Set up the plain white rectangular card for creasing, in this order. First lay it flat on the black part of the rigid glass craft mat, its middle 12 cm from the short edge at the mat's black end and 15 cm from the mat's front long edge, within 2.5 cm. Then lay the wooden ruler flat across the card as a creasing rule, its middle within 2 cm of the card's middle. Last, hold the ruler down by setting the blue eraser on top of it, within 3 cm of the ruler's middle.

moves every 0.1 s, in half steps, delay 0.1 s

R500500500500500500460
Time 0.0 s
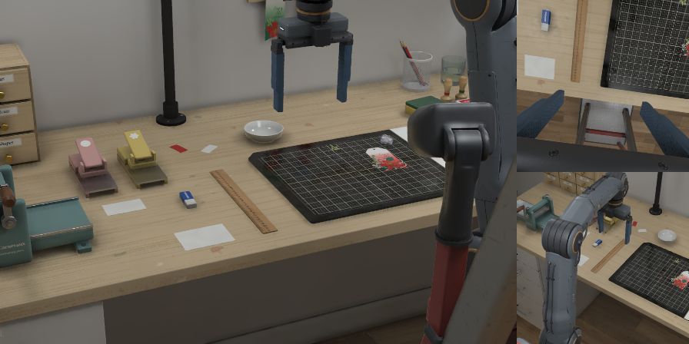C526 R528654648501600500592499538128e587575561

R493504498500500500460
R481512495500500500460
R461526487
R442538482500500500460
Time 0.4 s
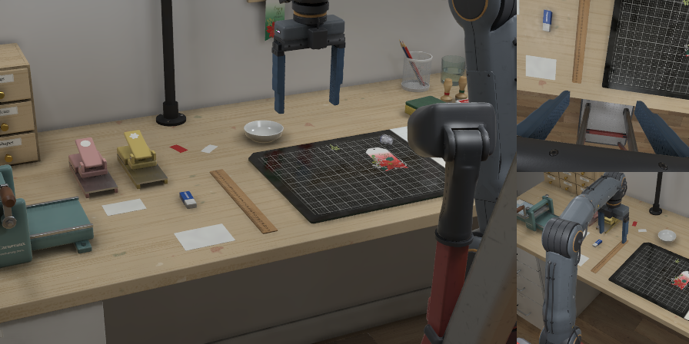C526 R526656647501600500592499538098e586575561

R428548478500500500462
R420556475
R415560475
R415562475499500503500
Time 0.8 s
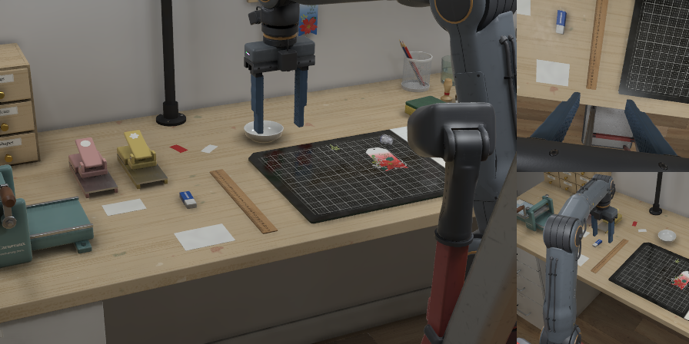C526 R510666642501600501592498538065e580577564

R418564476
R420566475
R420568477
R425572477
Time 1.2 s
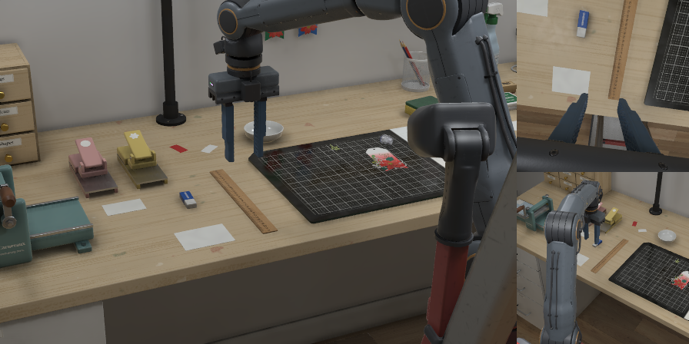C526 R493680637501600500592499538050e570580569

R429576478
R435580480
R444582483
R456584487
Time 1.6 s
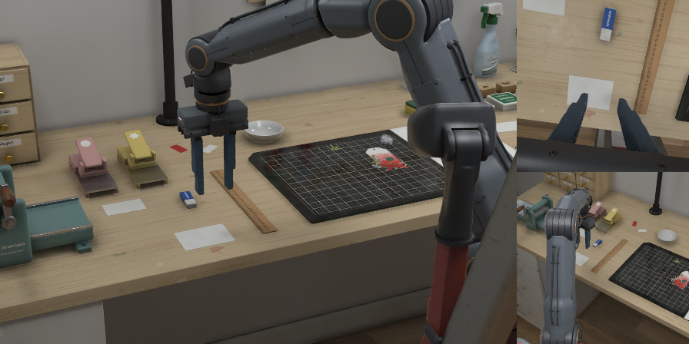C526 R479696633501600500592499538050e559586573

R473572491
R486554497
R496528500
R500512500
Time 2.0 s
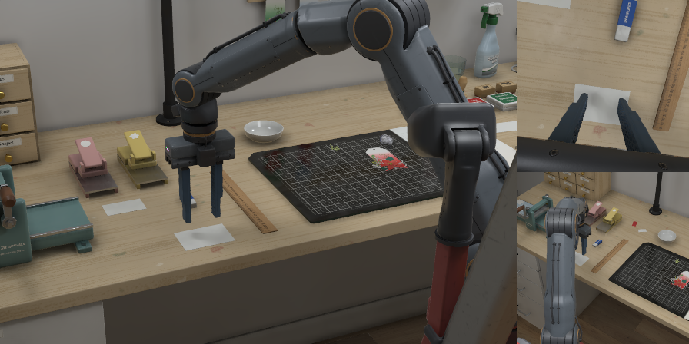C526 R474709631501600500592500538050e551591576

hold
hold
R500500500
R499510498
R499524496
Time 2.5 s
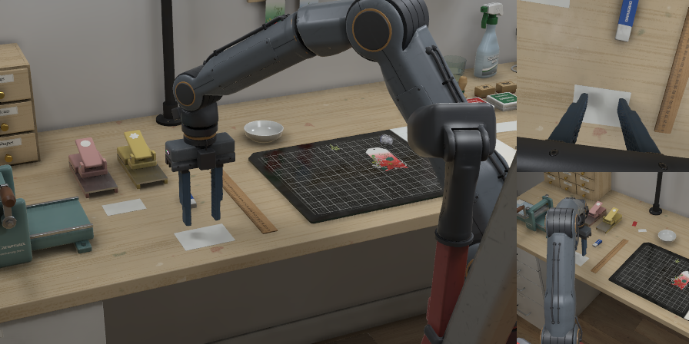C526 R474710631500600500592500538050e551591577

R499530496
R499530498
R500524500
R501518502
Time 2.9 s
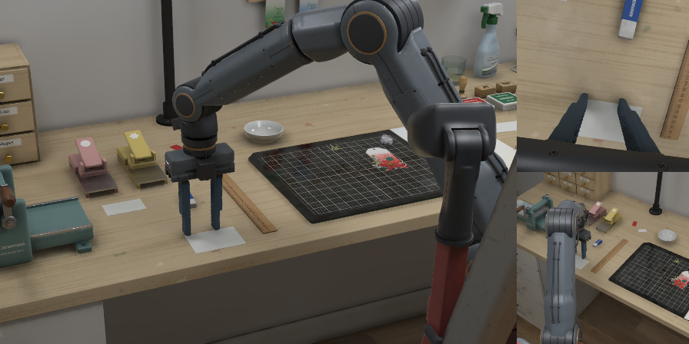C526 R474716630500600500592500538050e549592578

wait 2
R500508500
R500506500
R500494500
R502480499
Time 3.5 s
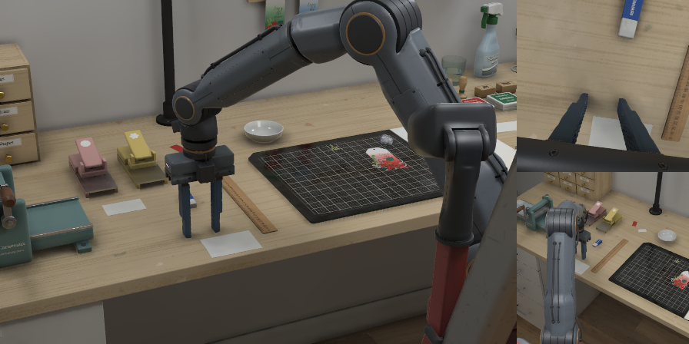C526 R474717630500600500592499538050e549593578

R513470495
R527472487
R545480477500502500500
R557490470
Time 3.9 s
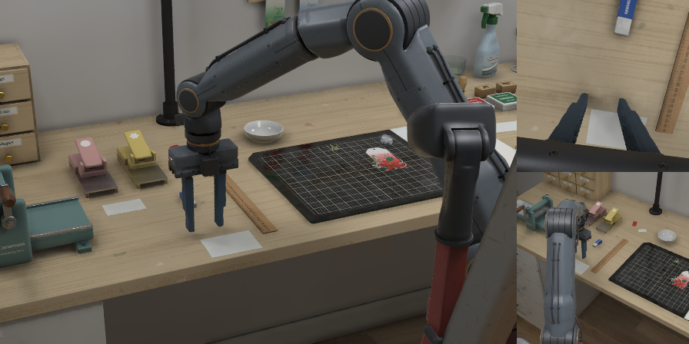C526 R476712629500600500592500538050e552590576

R554494473500502500500
R538498481
R520498490
hold
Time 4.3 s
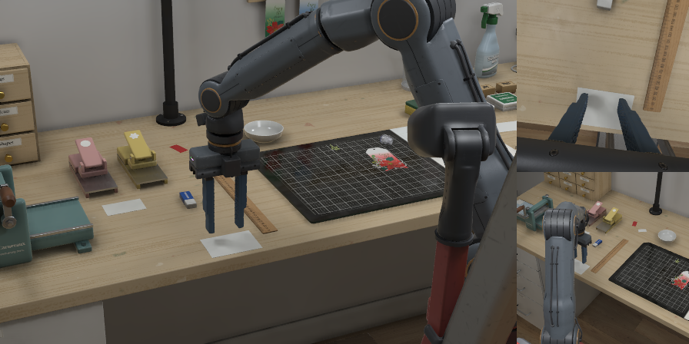C526 R486711625500600500593500537050e560585571

hold
hold
R500512500
R500522500
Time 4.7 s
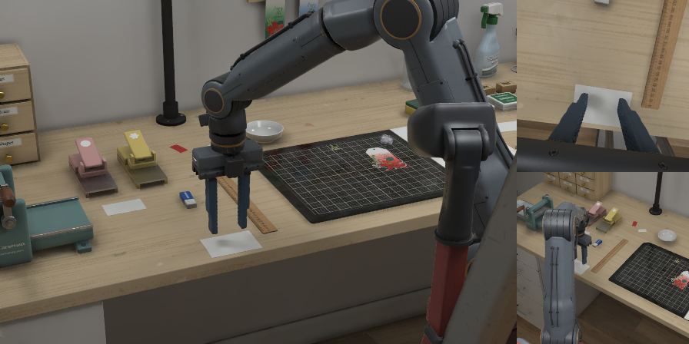C526 R487711624500600500593500537050e561584571

R500528500
R500526500
R500522500
R500516500
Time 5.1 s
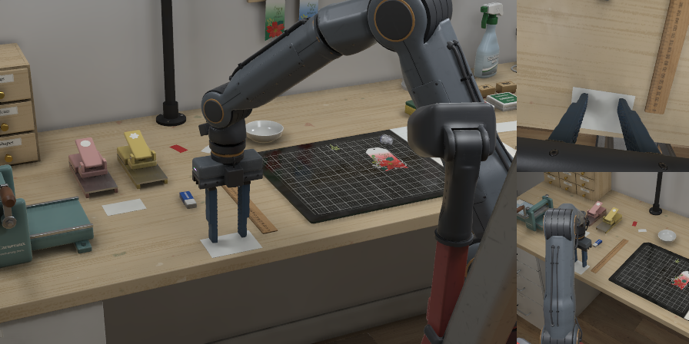C526 R487716624500600500593500537050e559586572

hold
hold
R506508487
R510508475
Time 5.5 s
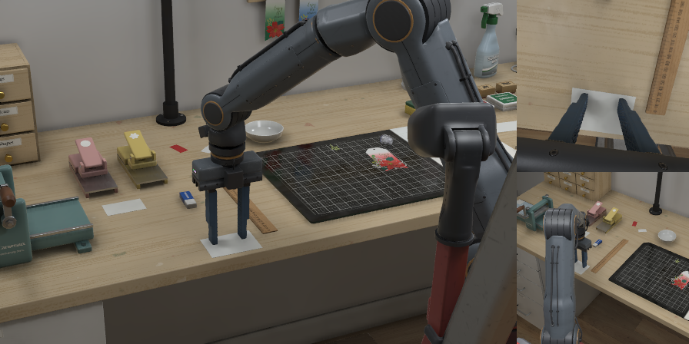C526 R487717624500600500593500537050e558586572

R515510462
R518510457498498501500
R520510456
R515510462
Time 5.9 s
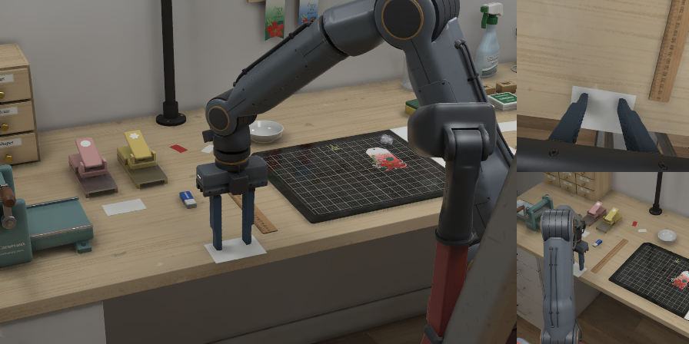C526 R490717618500600501593500538050e561584569

R510510475
hold
hold
R501494497
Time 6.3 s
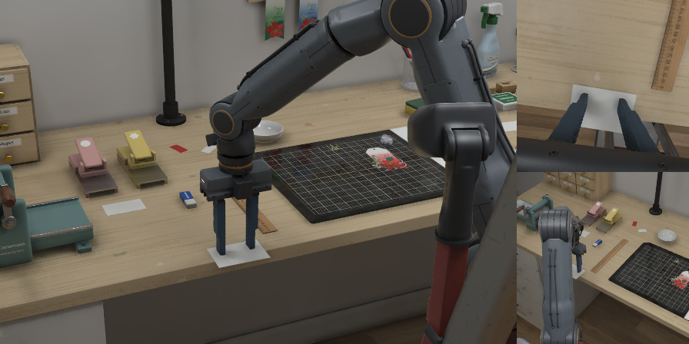C526 R491717614500600501592500538050e563582567

R499478498499500498488
R493470494503500492500
R487472488506500483500
R481482479510500470500
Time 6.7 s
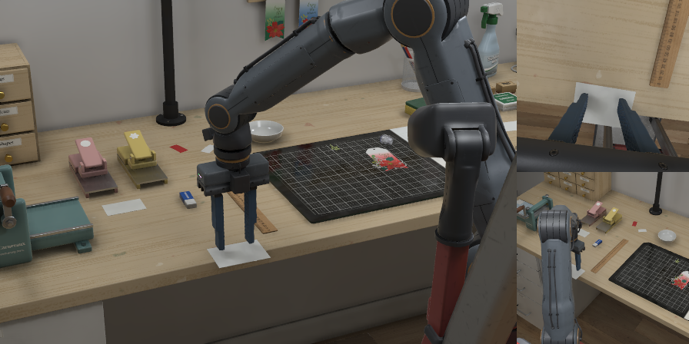C526 R491713613504600502592496538050e563582565

R477488473515500460500
R472492466517500455500
R472492466519500454500
R474492465519500454500
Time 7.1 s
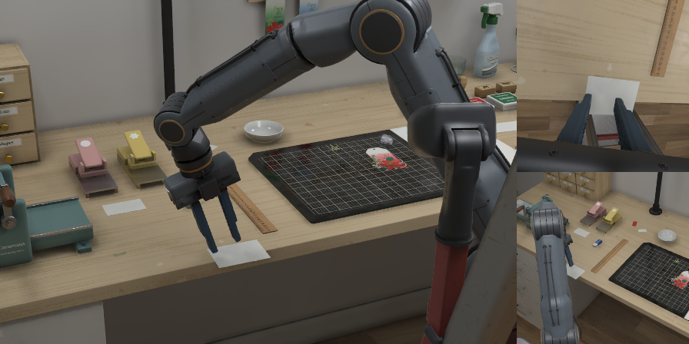C526 R486710607531594513587466536038e550587564

R474492465517500455500
R475492467517500455500
R476494471516500458500
R490502478514500465500
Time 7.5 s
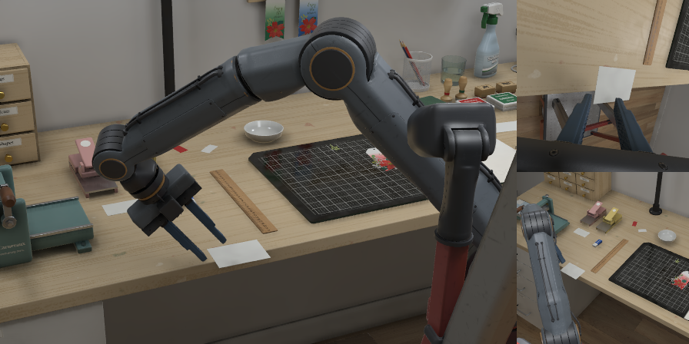C526 R480708600559577524571436529038e531600561

R506514489511500472500
R519522499506500483500
R524524506
R517514506
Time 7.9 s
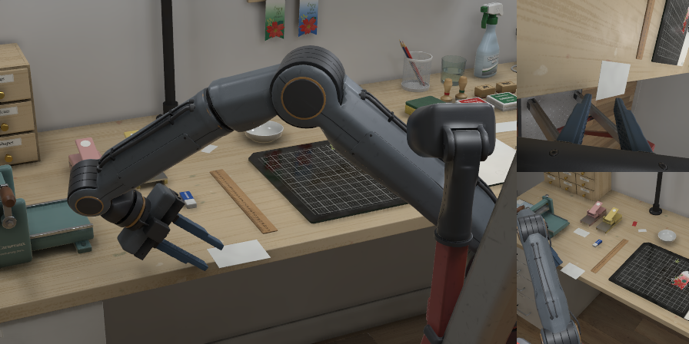C526 R481711598571564529559423524038e520611559

R508506503
hold
hold
R510508503
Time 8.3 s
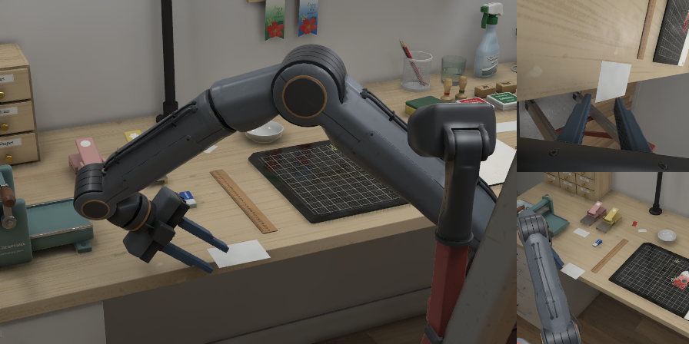C526 R483712599571564529559423524038e520611559

R520516507
R528522513
R528520513500500500478
R521508511
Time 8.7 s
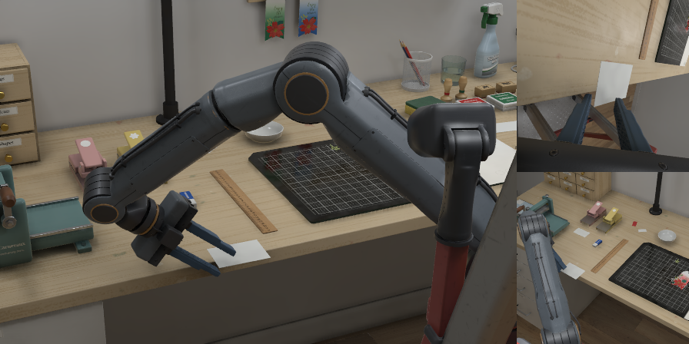C526 R487716600571564529559423524038e521610560

R513490506
R510470505
R512454504
R515448505500500500474
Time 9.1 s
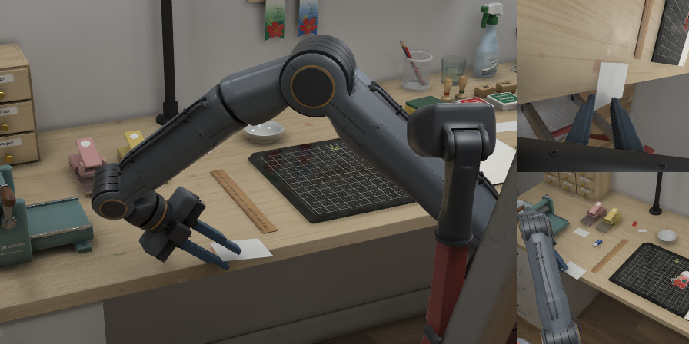C526 R490714602571564529559423524026e524607561

R517448504
R515456505
R510466505
R505482502
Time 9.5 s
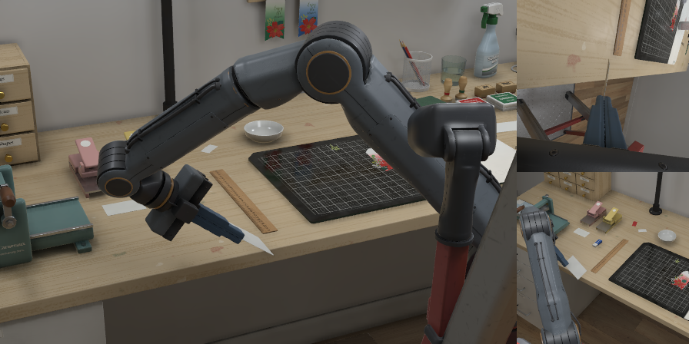C526 R493702603571564530559423524000e529601560

R503492501
R500500500
hold
R503498501
R505486507
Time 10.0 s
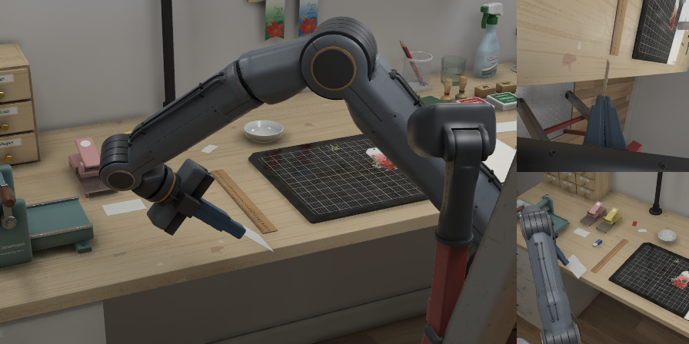C526 R494701603571564529559423524000e531600560

R511472517
R525460538
R542456559501500497500
R553466576
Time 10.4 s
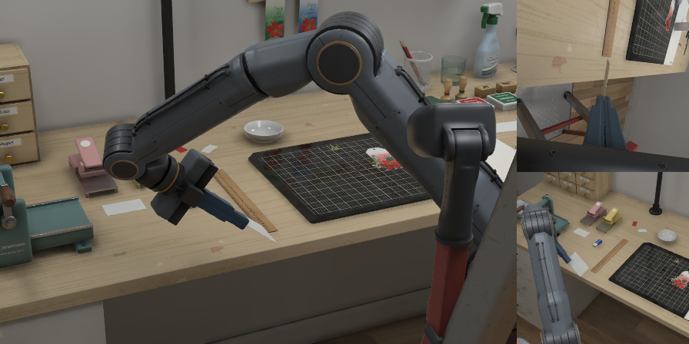C526 R496696607571564529560423524000e534597561

R557482587500502496500
R561494592500502496500
R562500594502502495500
R563500592502502495500
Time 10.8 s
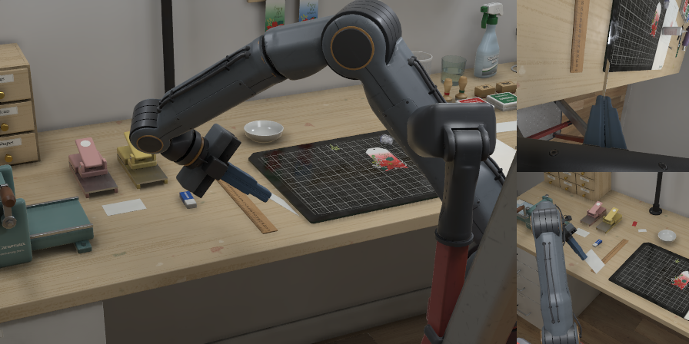C526 R506691622573563528558422524000e541594568

R564502593502502495500
R564502593502500495500
R562502594502500495500
R561502592
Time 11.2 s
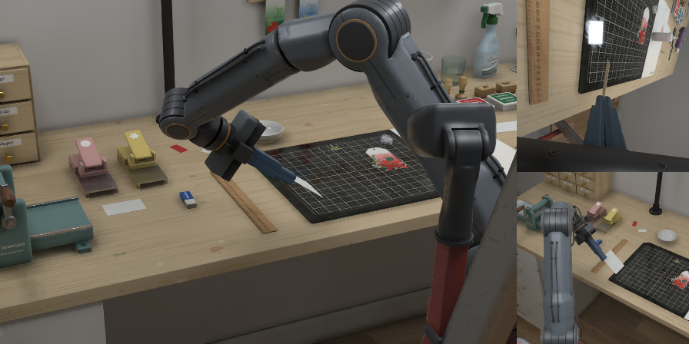C526 R521691644575560528556420522000e545595576

R561504592503502497500
R560508589502502495500
R554518584
R545524568
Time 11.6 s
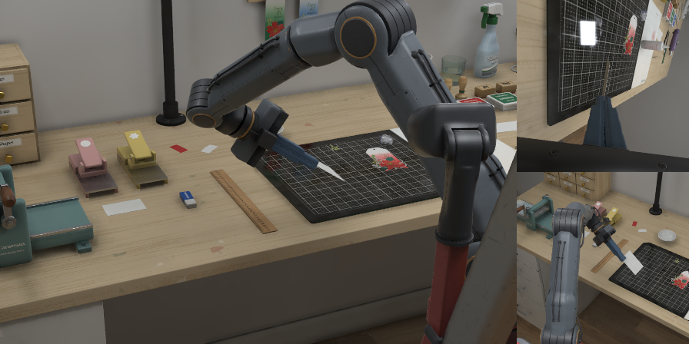C526 R534692663577557527554418520000e548597586

R535532553501500497500
R524534536
R516530524
R509518512
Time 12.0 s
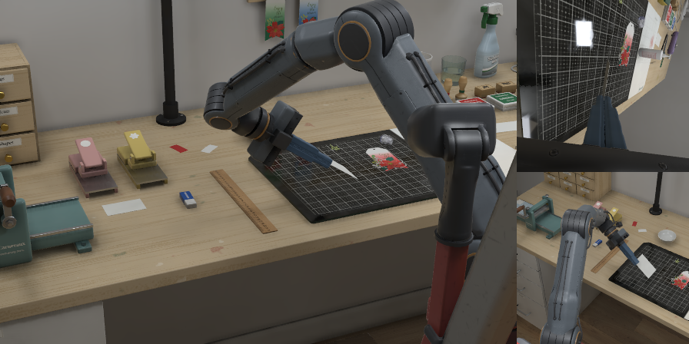C526 R541699675579556526552417520000e548601593

hold
R500500500
hold
R498500501500500500518
R494502500
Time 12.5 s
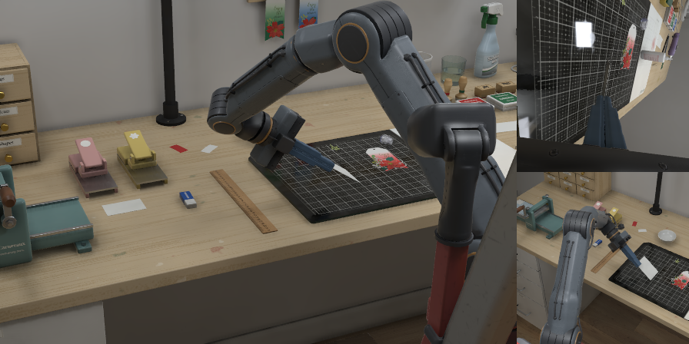C526 R543701676579556527552417520000e548602595

R489504500500500500523
R491504499
hold
hold
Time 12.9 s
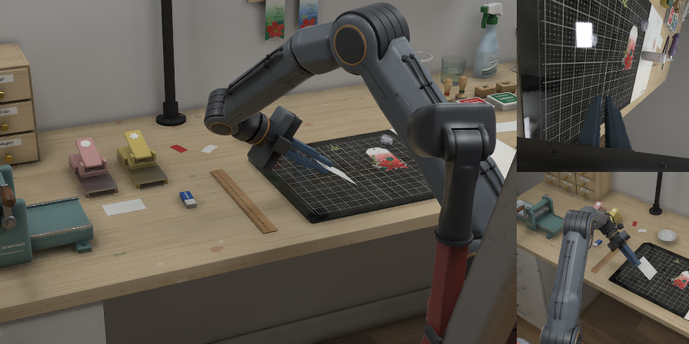C526 R541701676579556527552417520018e547603595

R500502500
R496514500501500502500
R492528497498500507500
R490532497495500515500
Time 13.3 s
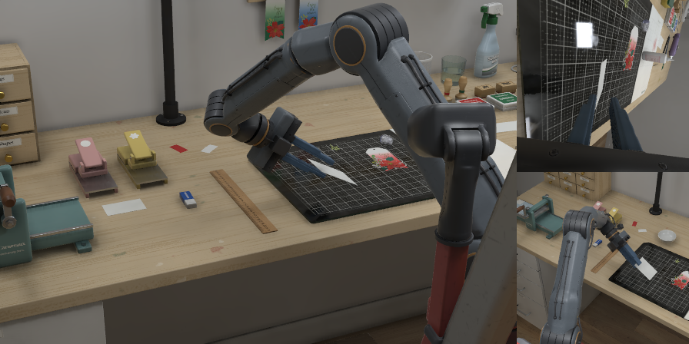C526 R541703676578556527553417520023e547603595

R492530497493500520500
R492524497492500524500
R490520495492500524500
R483512496491500527500
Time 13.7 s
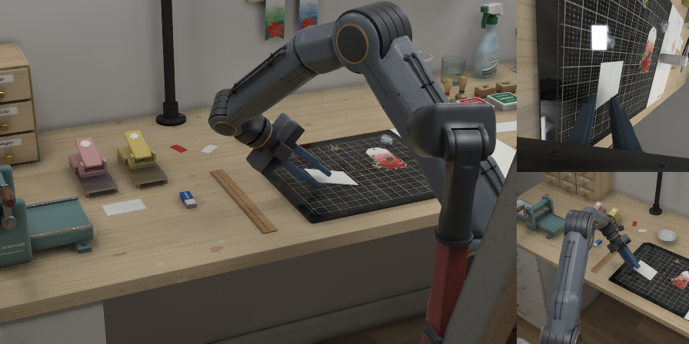C526 R539709675571567524562425523023e549602595

R476508494489500528500
R475502490489498528500
R472498489490498530500
R472480489489500532500
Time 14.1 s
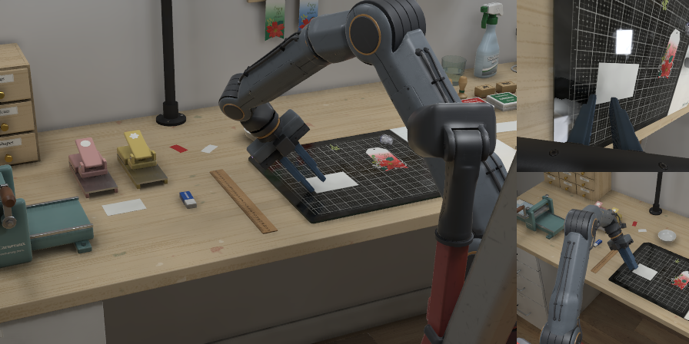C526 R535711674557580519575440528023e554598594

R469464491486500537539
R448464488486500542500
R426478486486498542500
R402502484486496537500
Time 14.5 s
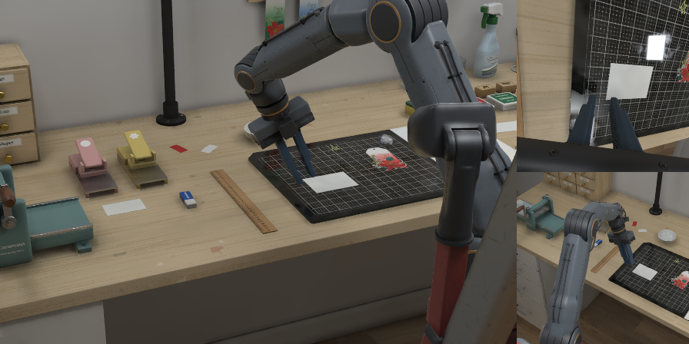C526 R527705672534593511587464533023e562592590

R391518484489496532500
R389526485490496530500
R398524485491496527500
R423518489493498522500
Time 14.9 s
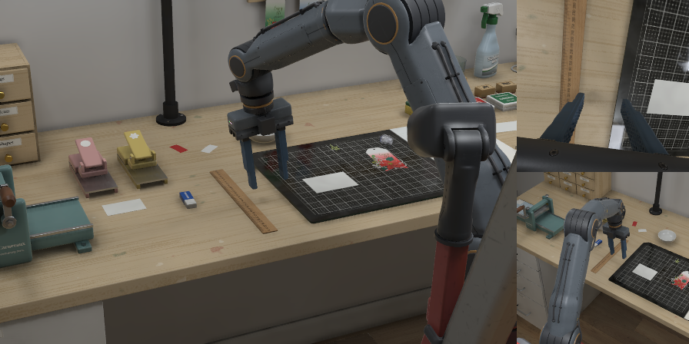C526 R506708668511599504592488537062e559594591

R448512492495498515500
R474506495
hold
hold
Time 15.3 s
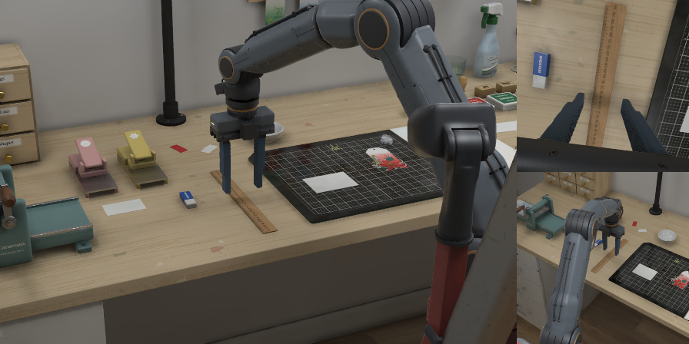C526 R494710666500600500592500539062e556596593

R500500500
R500502500
R500514500
R500528500500502500500
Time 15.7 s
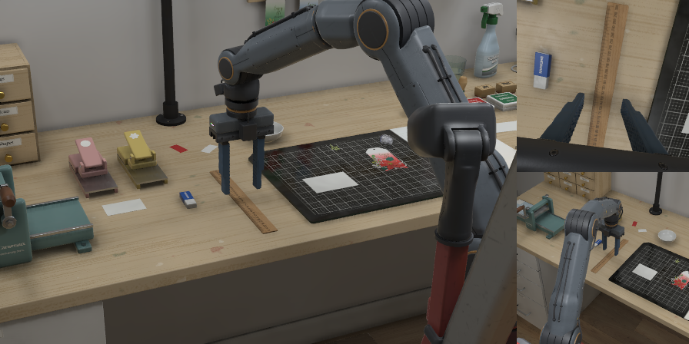C526 R494711666500600500592500539062e556596593

R501534502
R502528499
R502516499
R500506500
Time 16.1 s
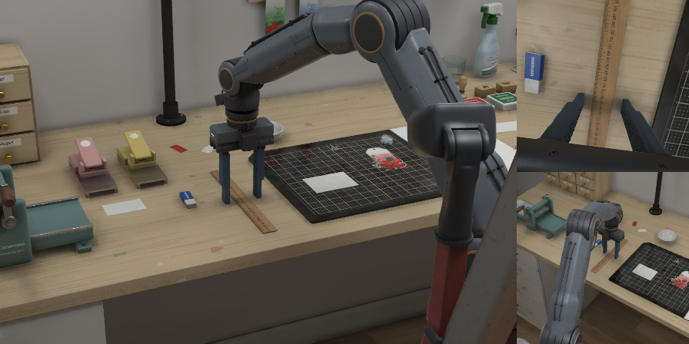C526 R494717666500600500592500538062e555598595

hold
R500504500500500500467
hold
hold
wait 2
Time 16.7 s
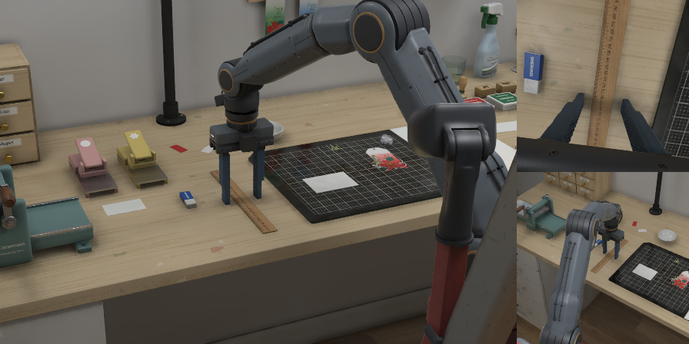C526 R494717666501600500592499538062e555598594

hold
hold
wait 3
R503488501
R510472505
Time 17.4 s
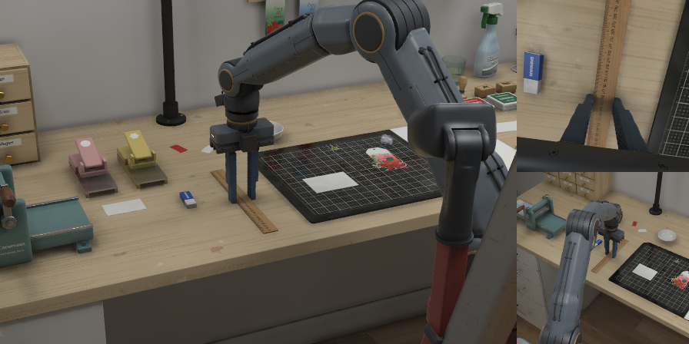C526 R494717666501600500592499538033e555598594

R533450513
R555444520
R582456529
R597478536500500500500
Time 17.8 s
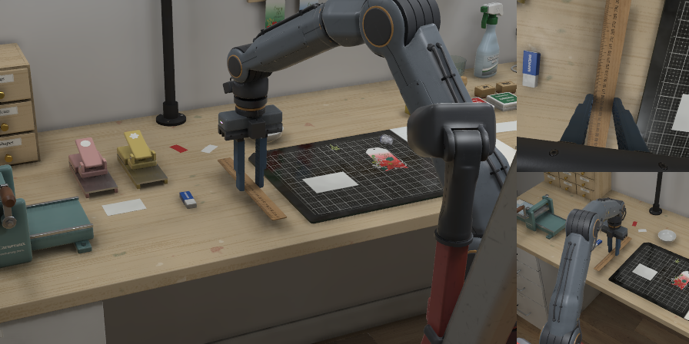C526 R500708669500600500592500538033e560594593

R607492538
R605498539
R605500539
R604502537
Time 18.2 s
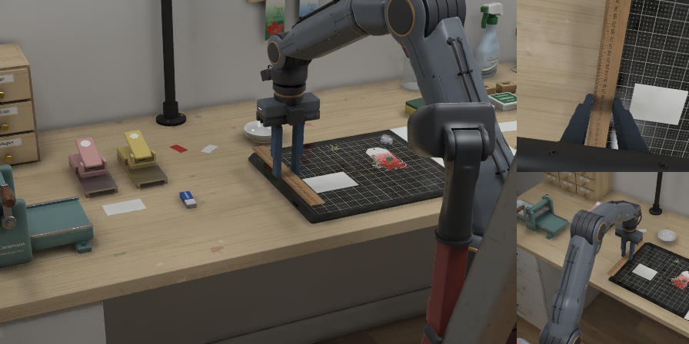C526 R521706676499600500592501538033e570591593

R591512531
R573524528
R550530519
R532530511
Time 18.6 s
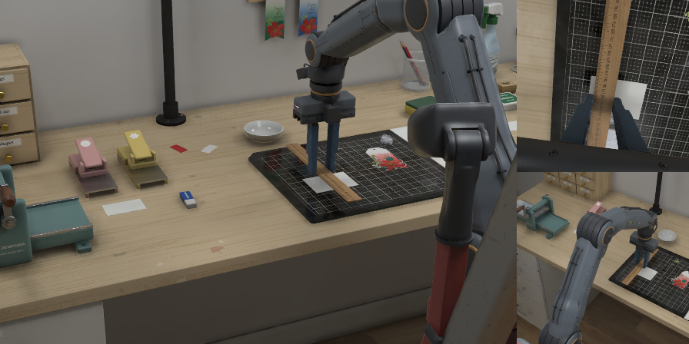C526 R540708683500600500592500538033e577590596

R515518505
R505506502
hold
hold
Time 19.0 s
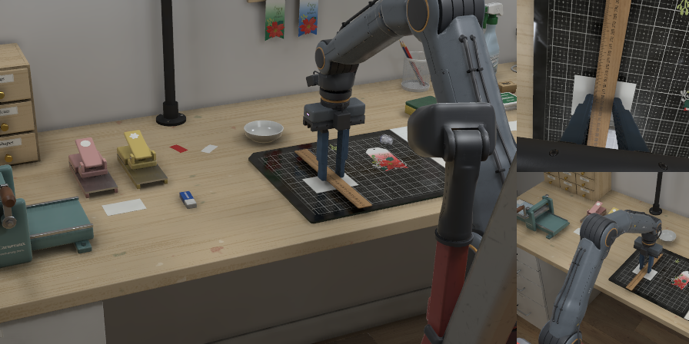C526 R544712685500600500592500538033e578591598

R500504500
R500510500
R500516500
R500514500500500500521
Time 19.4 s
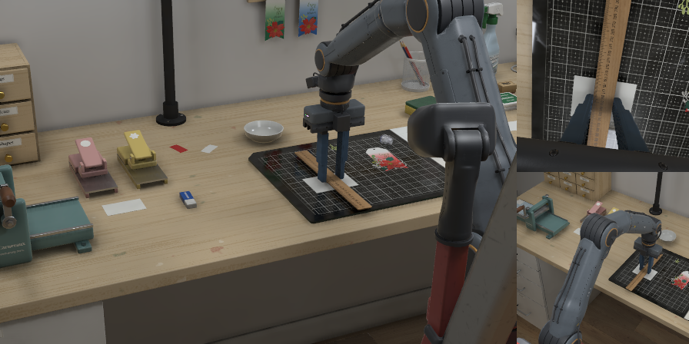C526 R544713685500600500592500538033e578591598

hold
hold
hold
hold
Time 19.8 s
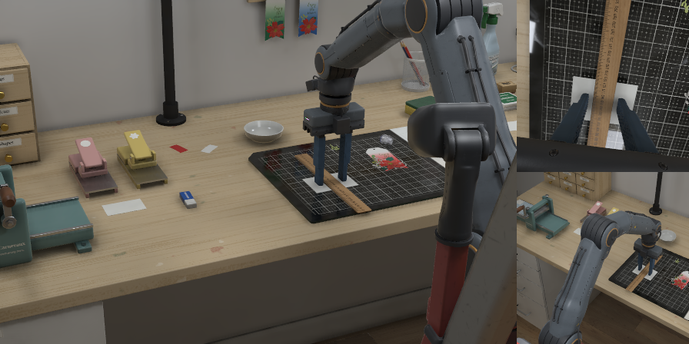C526 R544715685500600500592500538054e577592599

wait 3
R500484500
R495466498500500500496
R478452493
R455452489
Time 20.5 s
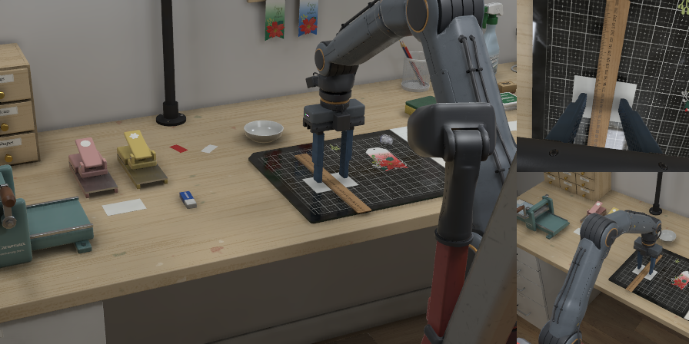C526 R544712685500600500592500538054e578591598

R426468481500502500500
R402486473
R390498469500502500500
R387500468498502501500
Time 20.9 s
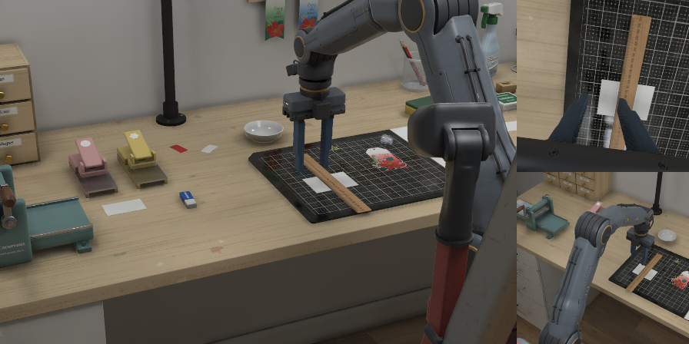C526 R530705681500600500593499537050e573590595

R385500469498504501500
R386500471
R386500471501502502500
R386500471501502502500
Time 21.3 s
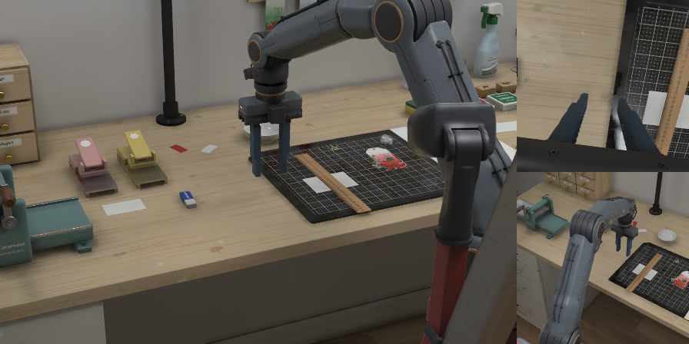C526 R509705676501600500593499536050e562594595

R385498469
R385502469499502503500
R392508471
R400514474
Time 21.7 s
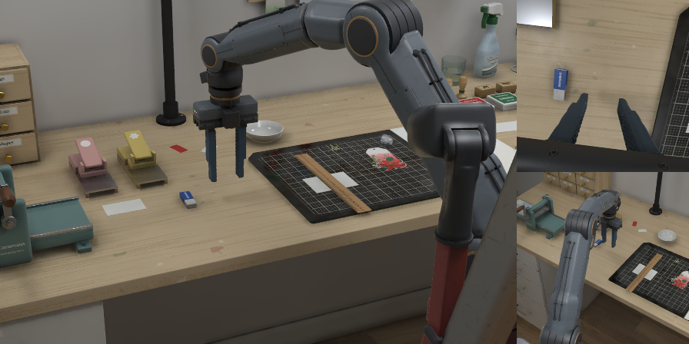C526 R483705668500600500594499534050e551600595

R424516480500502500500
R450516487
R476510494501500502500
hold
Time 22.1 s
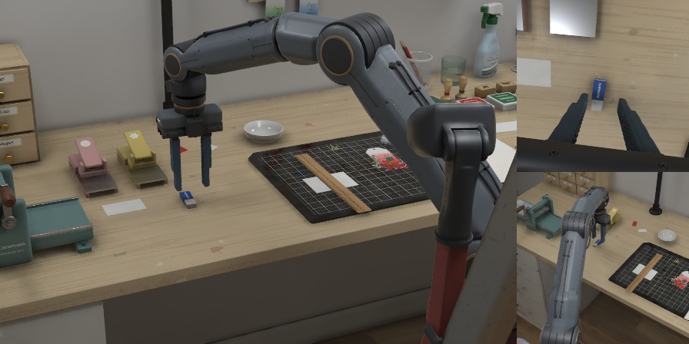C526 R466708664501600500594499533050e541608595

hold
hold
R500510500
R500520500
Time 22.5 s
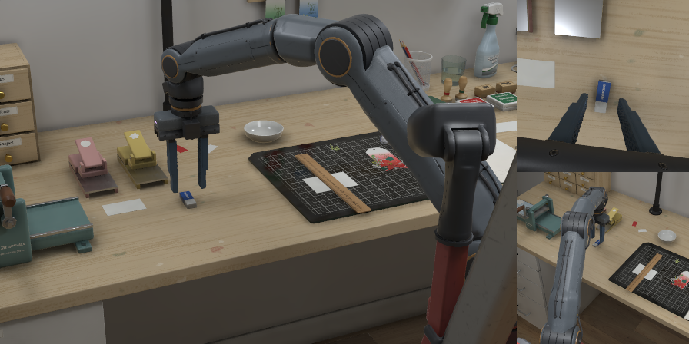C526 R465708664500600500594500533050e541608595

R499530498
R499530498
R498526501
R500518500
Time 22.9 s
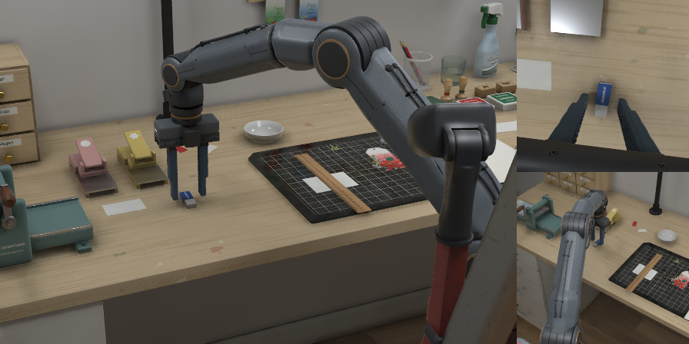C526 R465714663500600500594500533050e540609596

R500510500
hold
hold
R500500500500500500467
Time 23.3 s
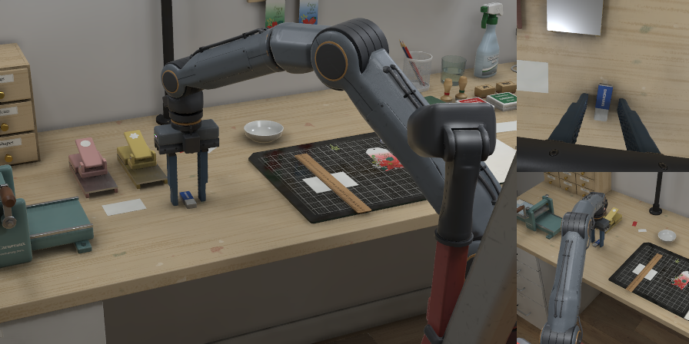C526 R465716663500600500594500533050e539610596

hold
hold
hold
hold
hold
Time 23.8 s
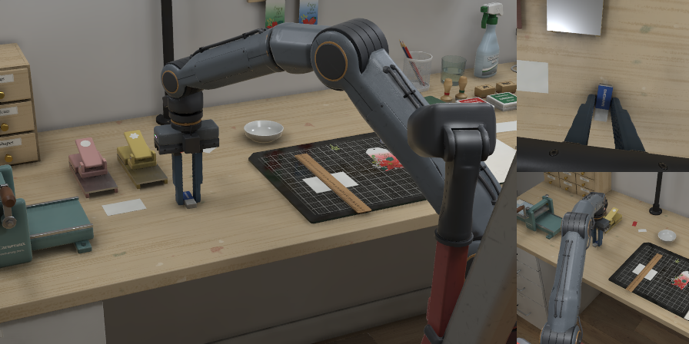C526 R465716663500600500594500533021e539610596

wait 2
R505486502
R512470504
R531452508
R549446511
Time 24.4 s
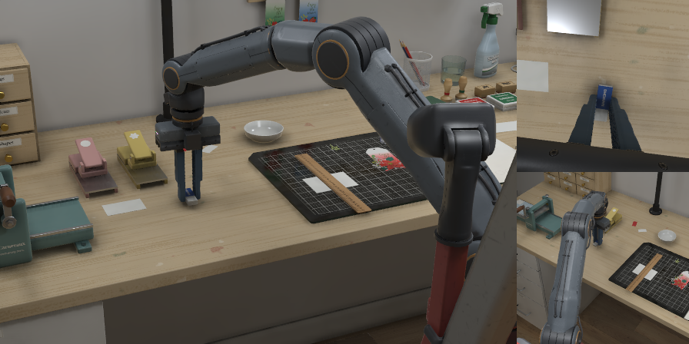C526 R466713664500600500594500533021e540609596

R574456519
R591476525500498500500
R601490528
R602496527499498498500
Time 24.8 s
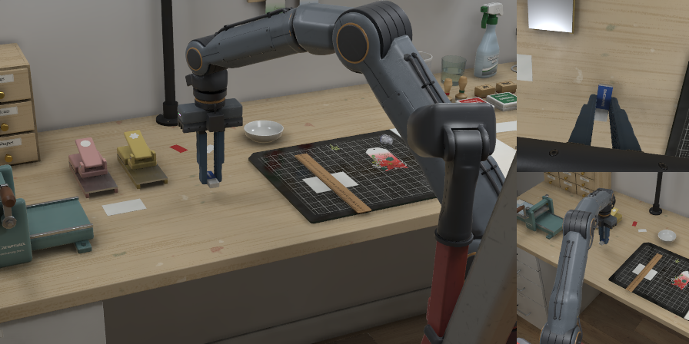C526 R480705667499600500594500534021e550601595

R603500529499498498500
R605500528499496498500
R605496528
R602498527
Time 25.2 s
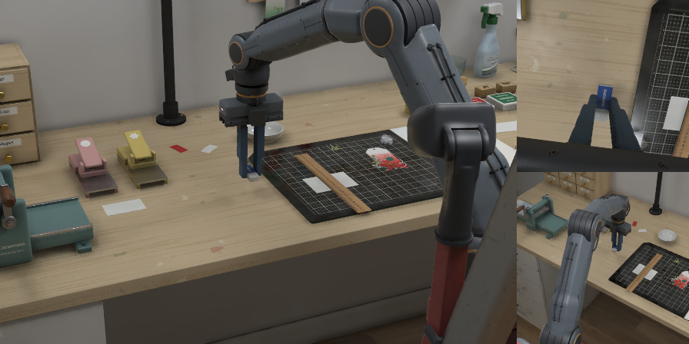C526 R501705673499600500593501536021e561595595

R602498527502498499500
R602500527
R602500527499496498500
R598504527
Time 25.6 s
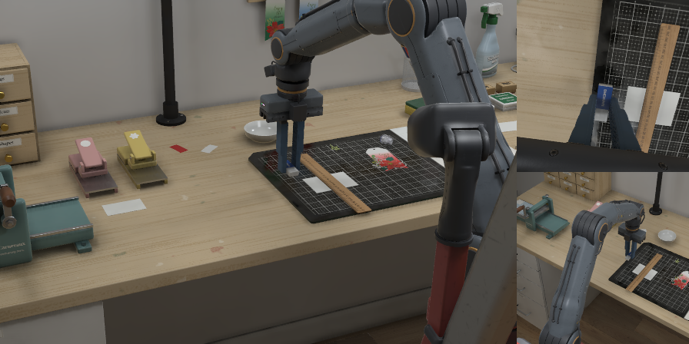C526 R523704679499600500593501537021e571591594

R584514524
R567524519502500499500
R545530513
R528528506
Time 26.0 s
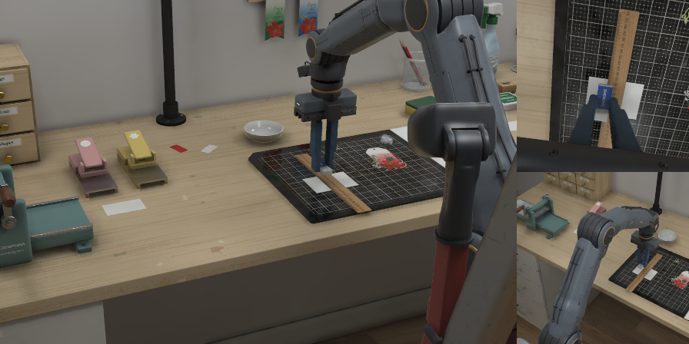C526 R540707684500600500592501538021e577590596

R512518504
hold
R500498500
hold
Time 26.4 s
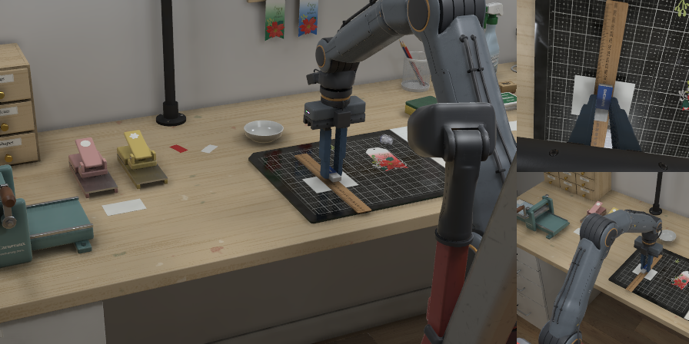C526 R544711685500600500592500538021e578591598

R500500500
R500506500
R500512500
R500514500
R500512500500500500521
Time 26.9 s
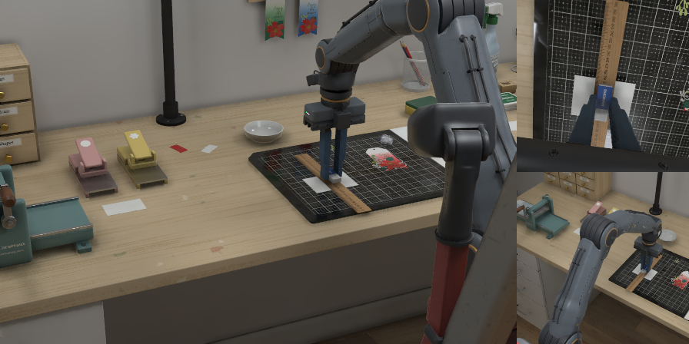C526 R544712685500600500592500538021e578591598

R500508500
hold
hold
hold
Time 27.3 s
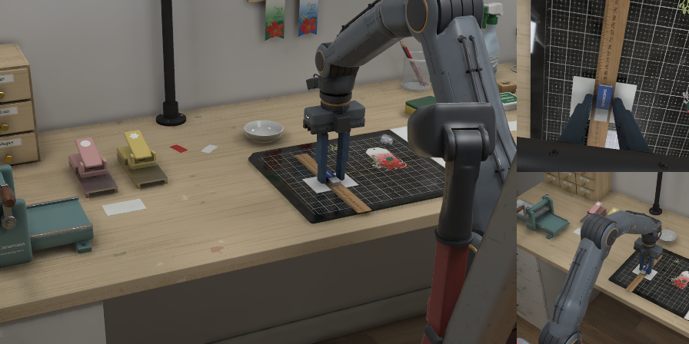C526 R544714685500600500592500538036e578592599

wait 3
R500486500
R499468498
R502442493
R507426485500500500540
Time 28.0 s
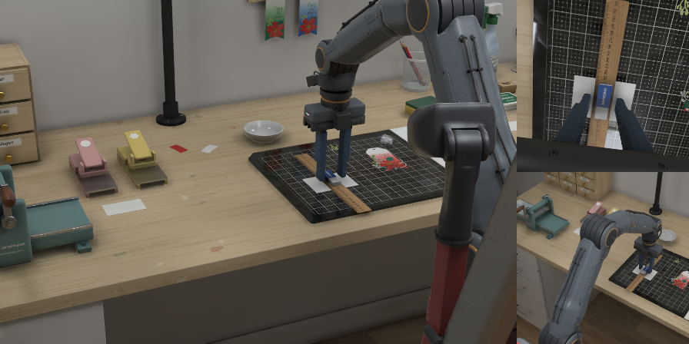C526 R544711685500600500592500538042e578591598

R515416466500500500540
R521420449500500500540
R523426442500500500540
R524438444497500499540
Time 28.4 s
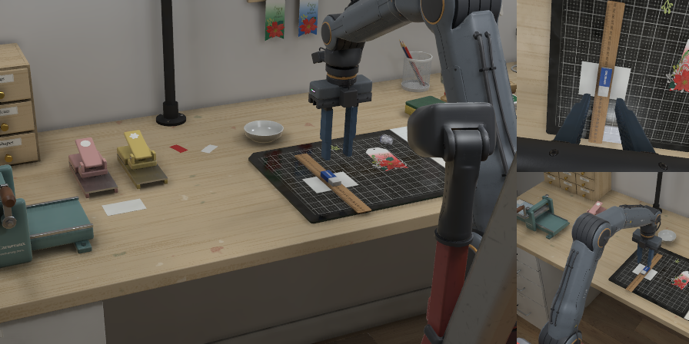C526 R547695679500600501592500538042e582584587

R518454457497500499527
R512468470
R505484485
hold
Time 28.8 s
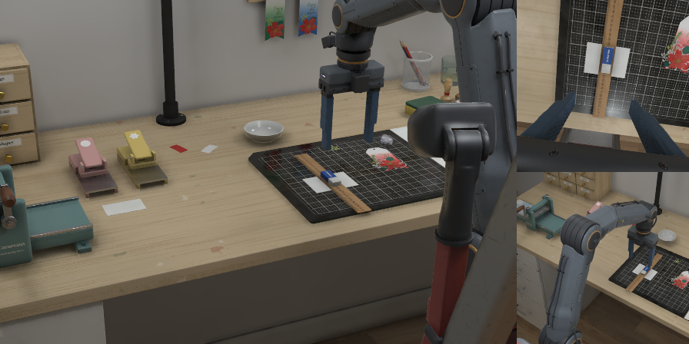C526 R551685670500600500592500538090e587579576

hold
hold
hold
hold
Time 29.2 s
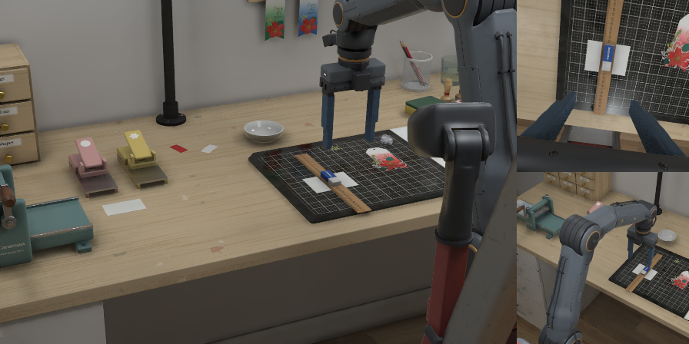C526 R551684669500600500592500538090e587579576

hold
hold
hold
hold
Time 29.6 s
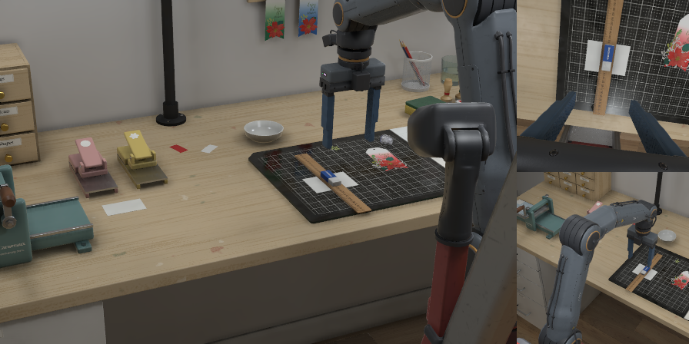C526 R551684669500600500592500538090e587579576

hold
hold
hold
hold
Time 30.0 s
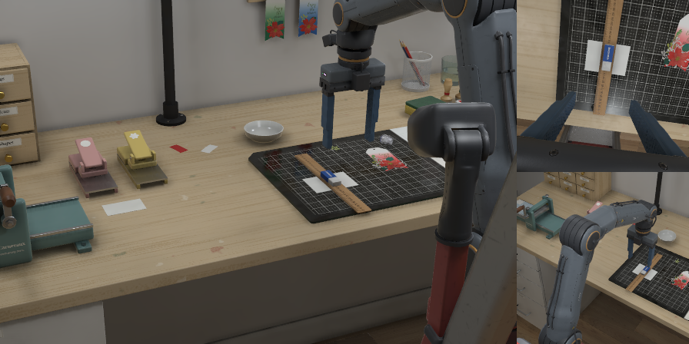C526 R551684669500600500592500538090e587579576

done
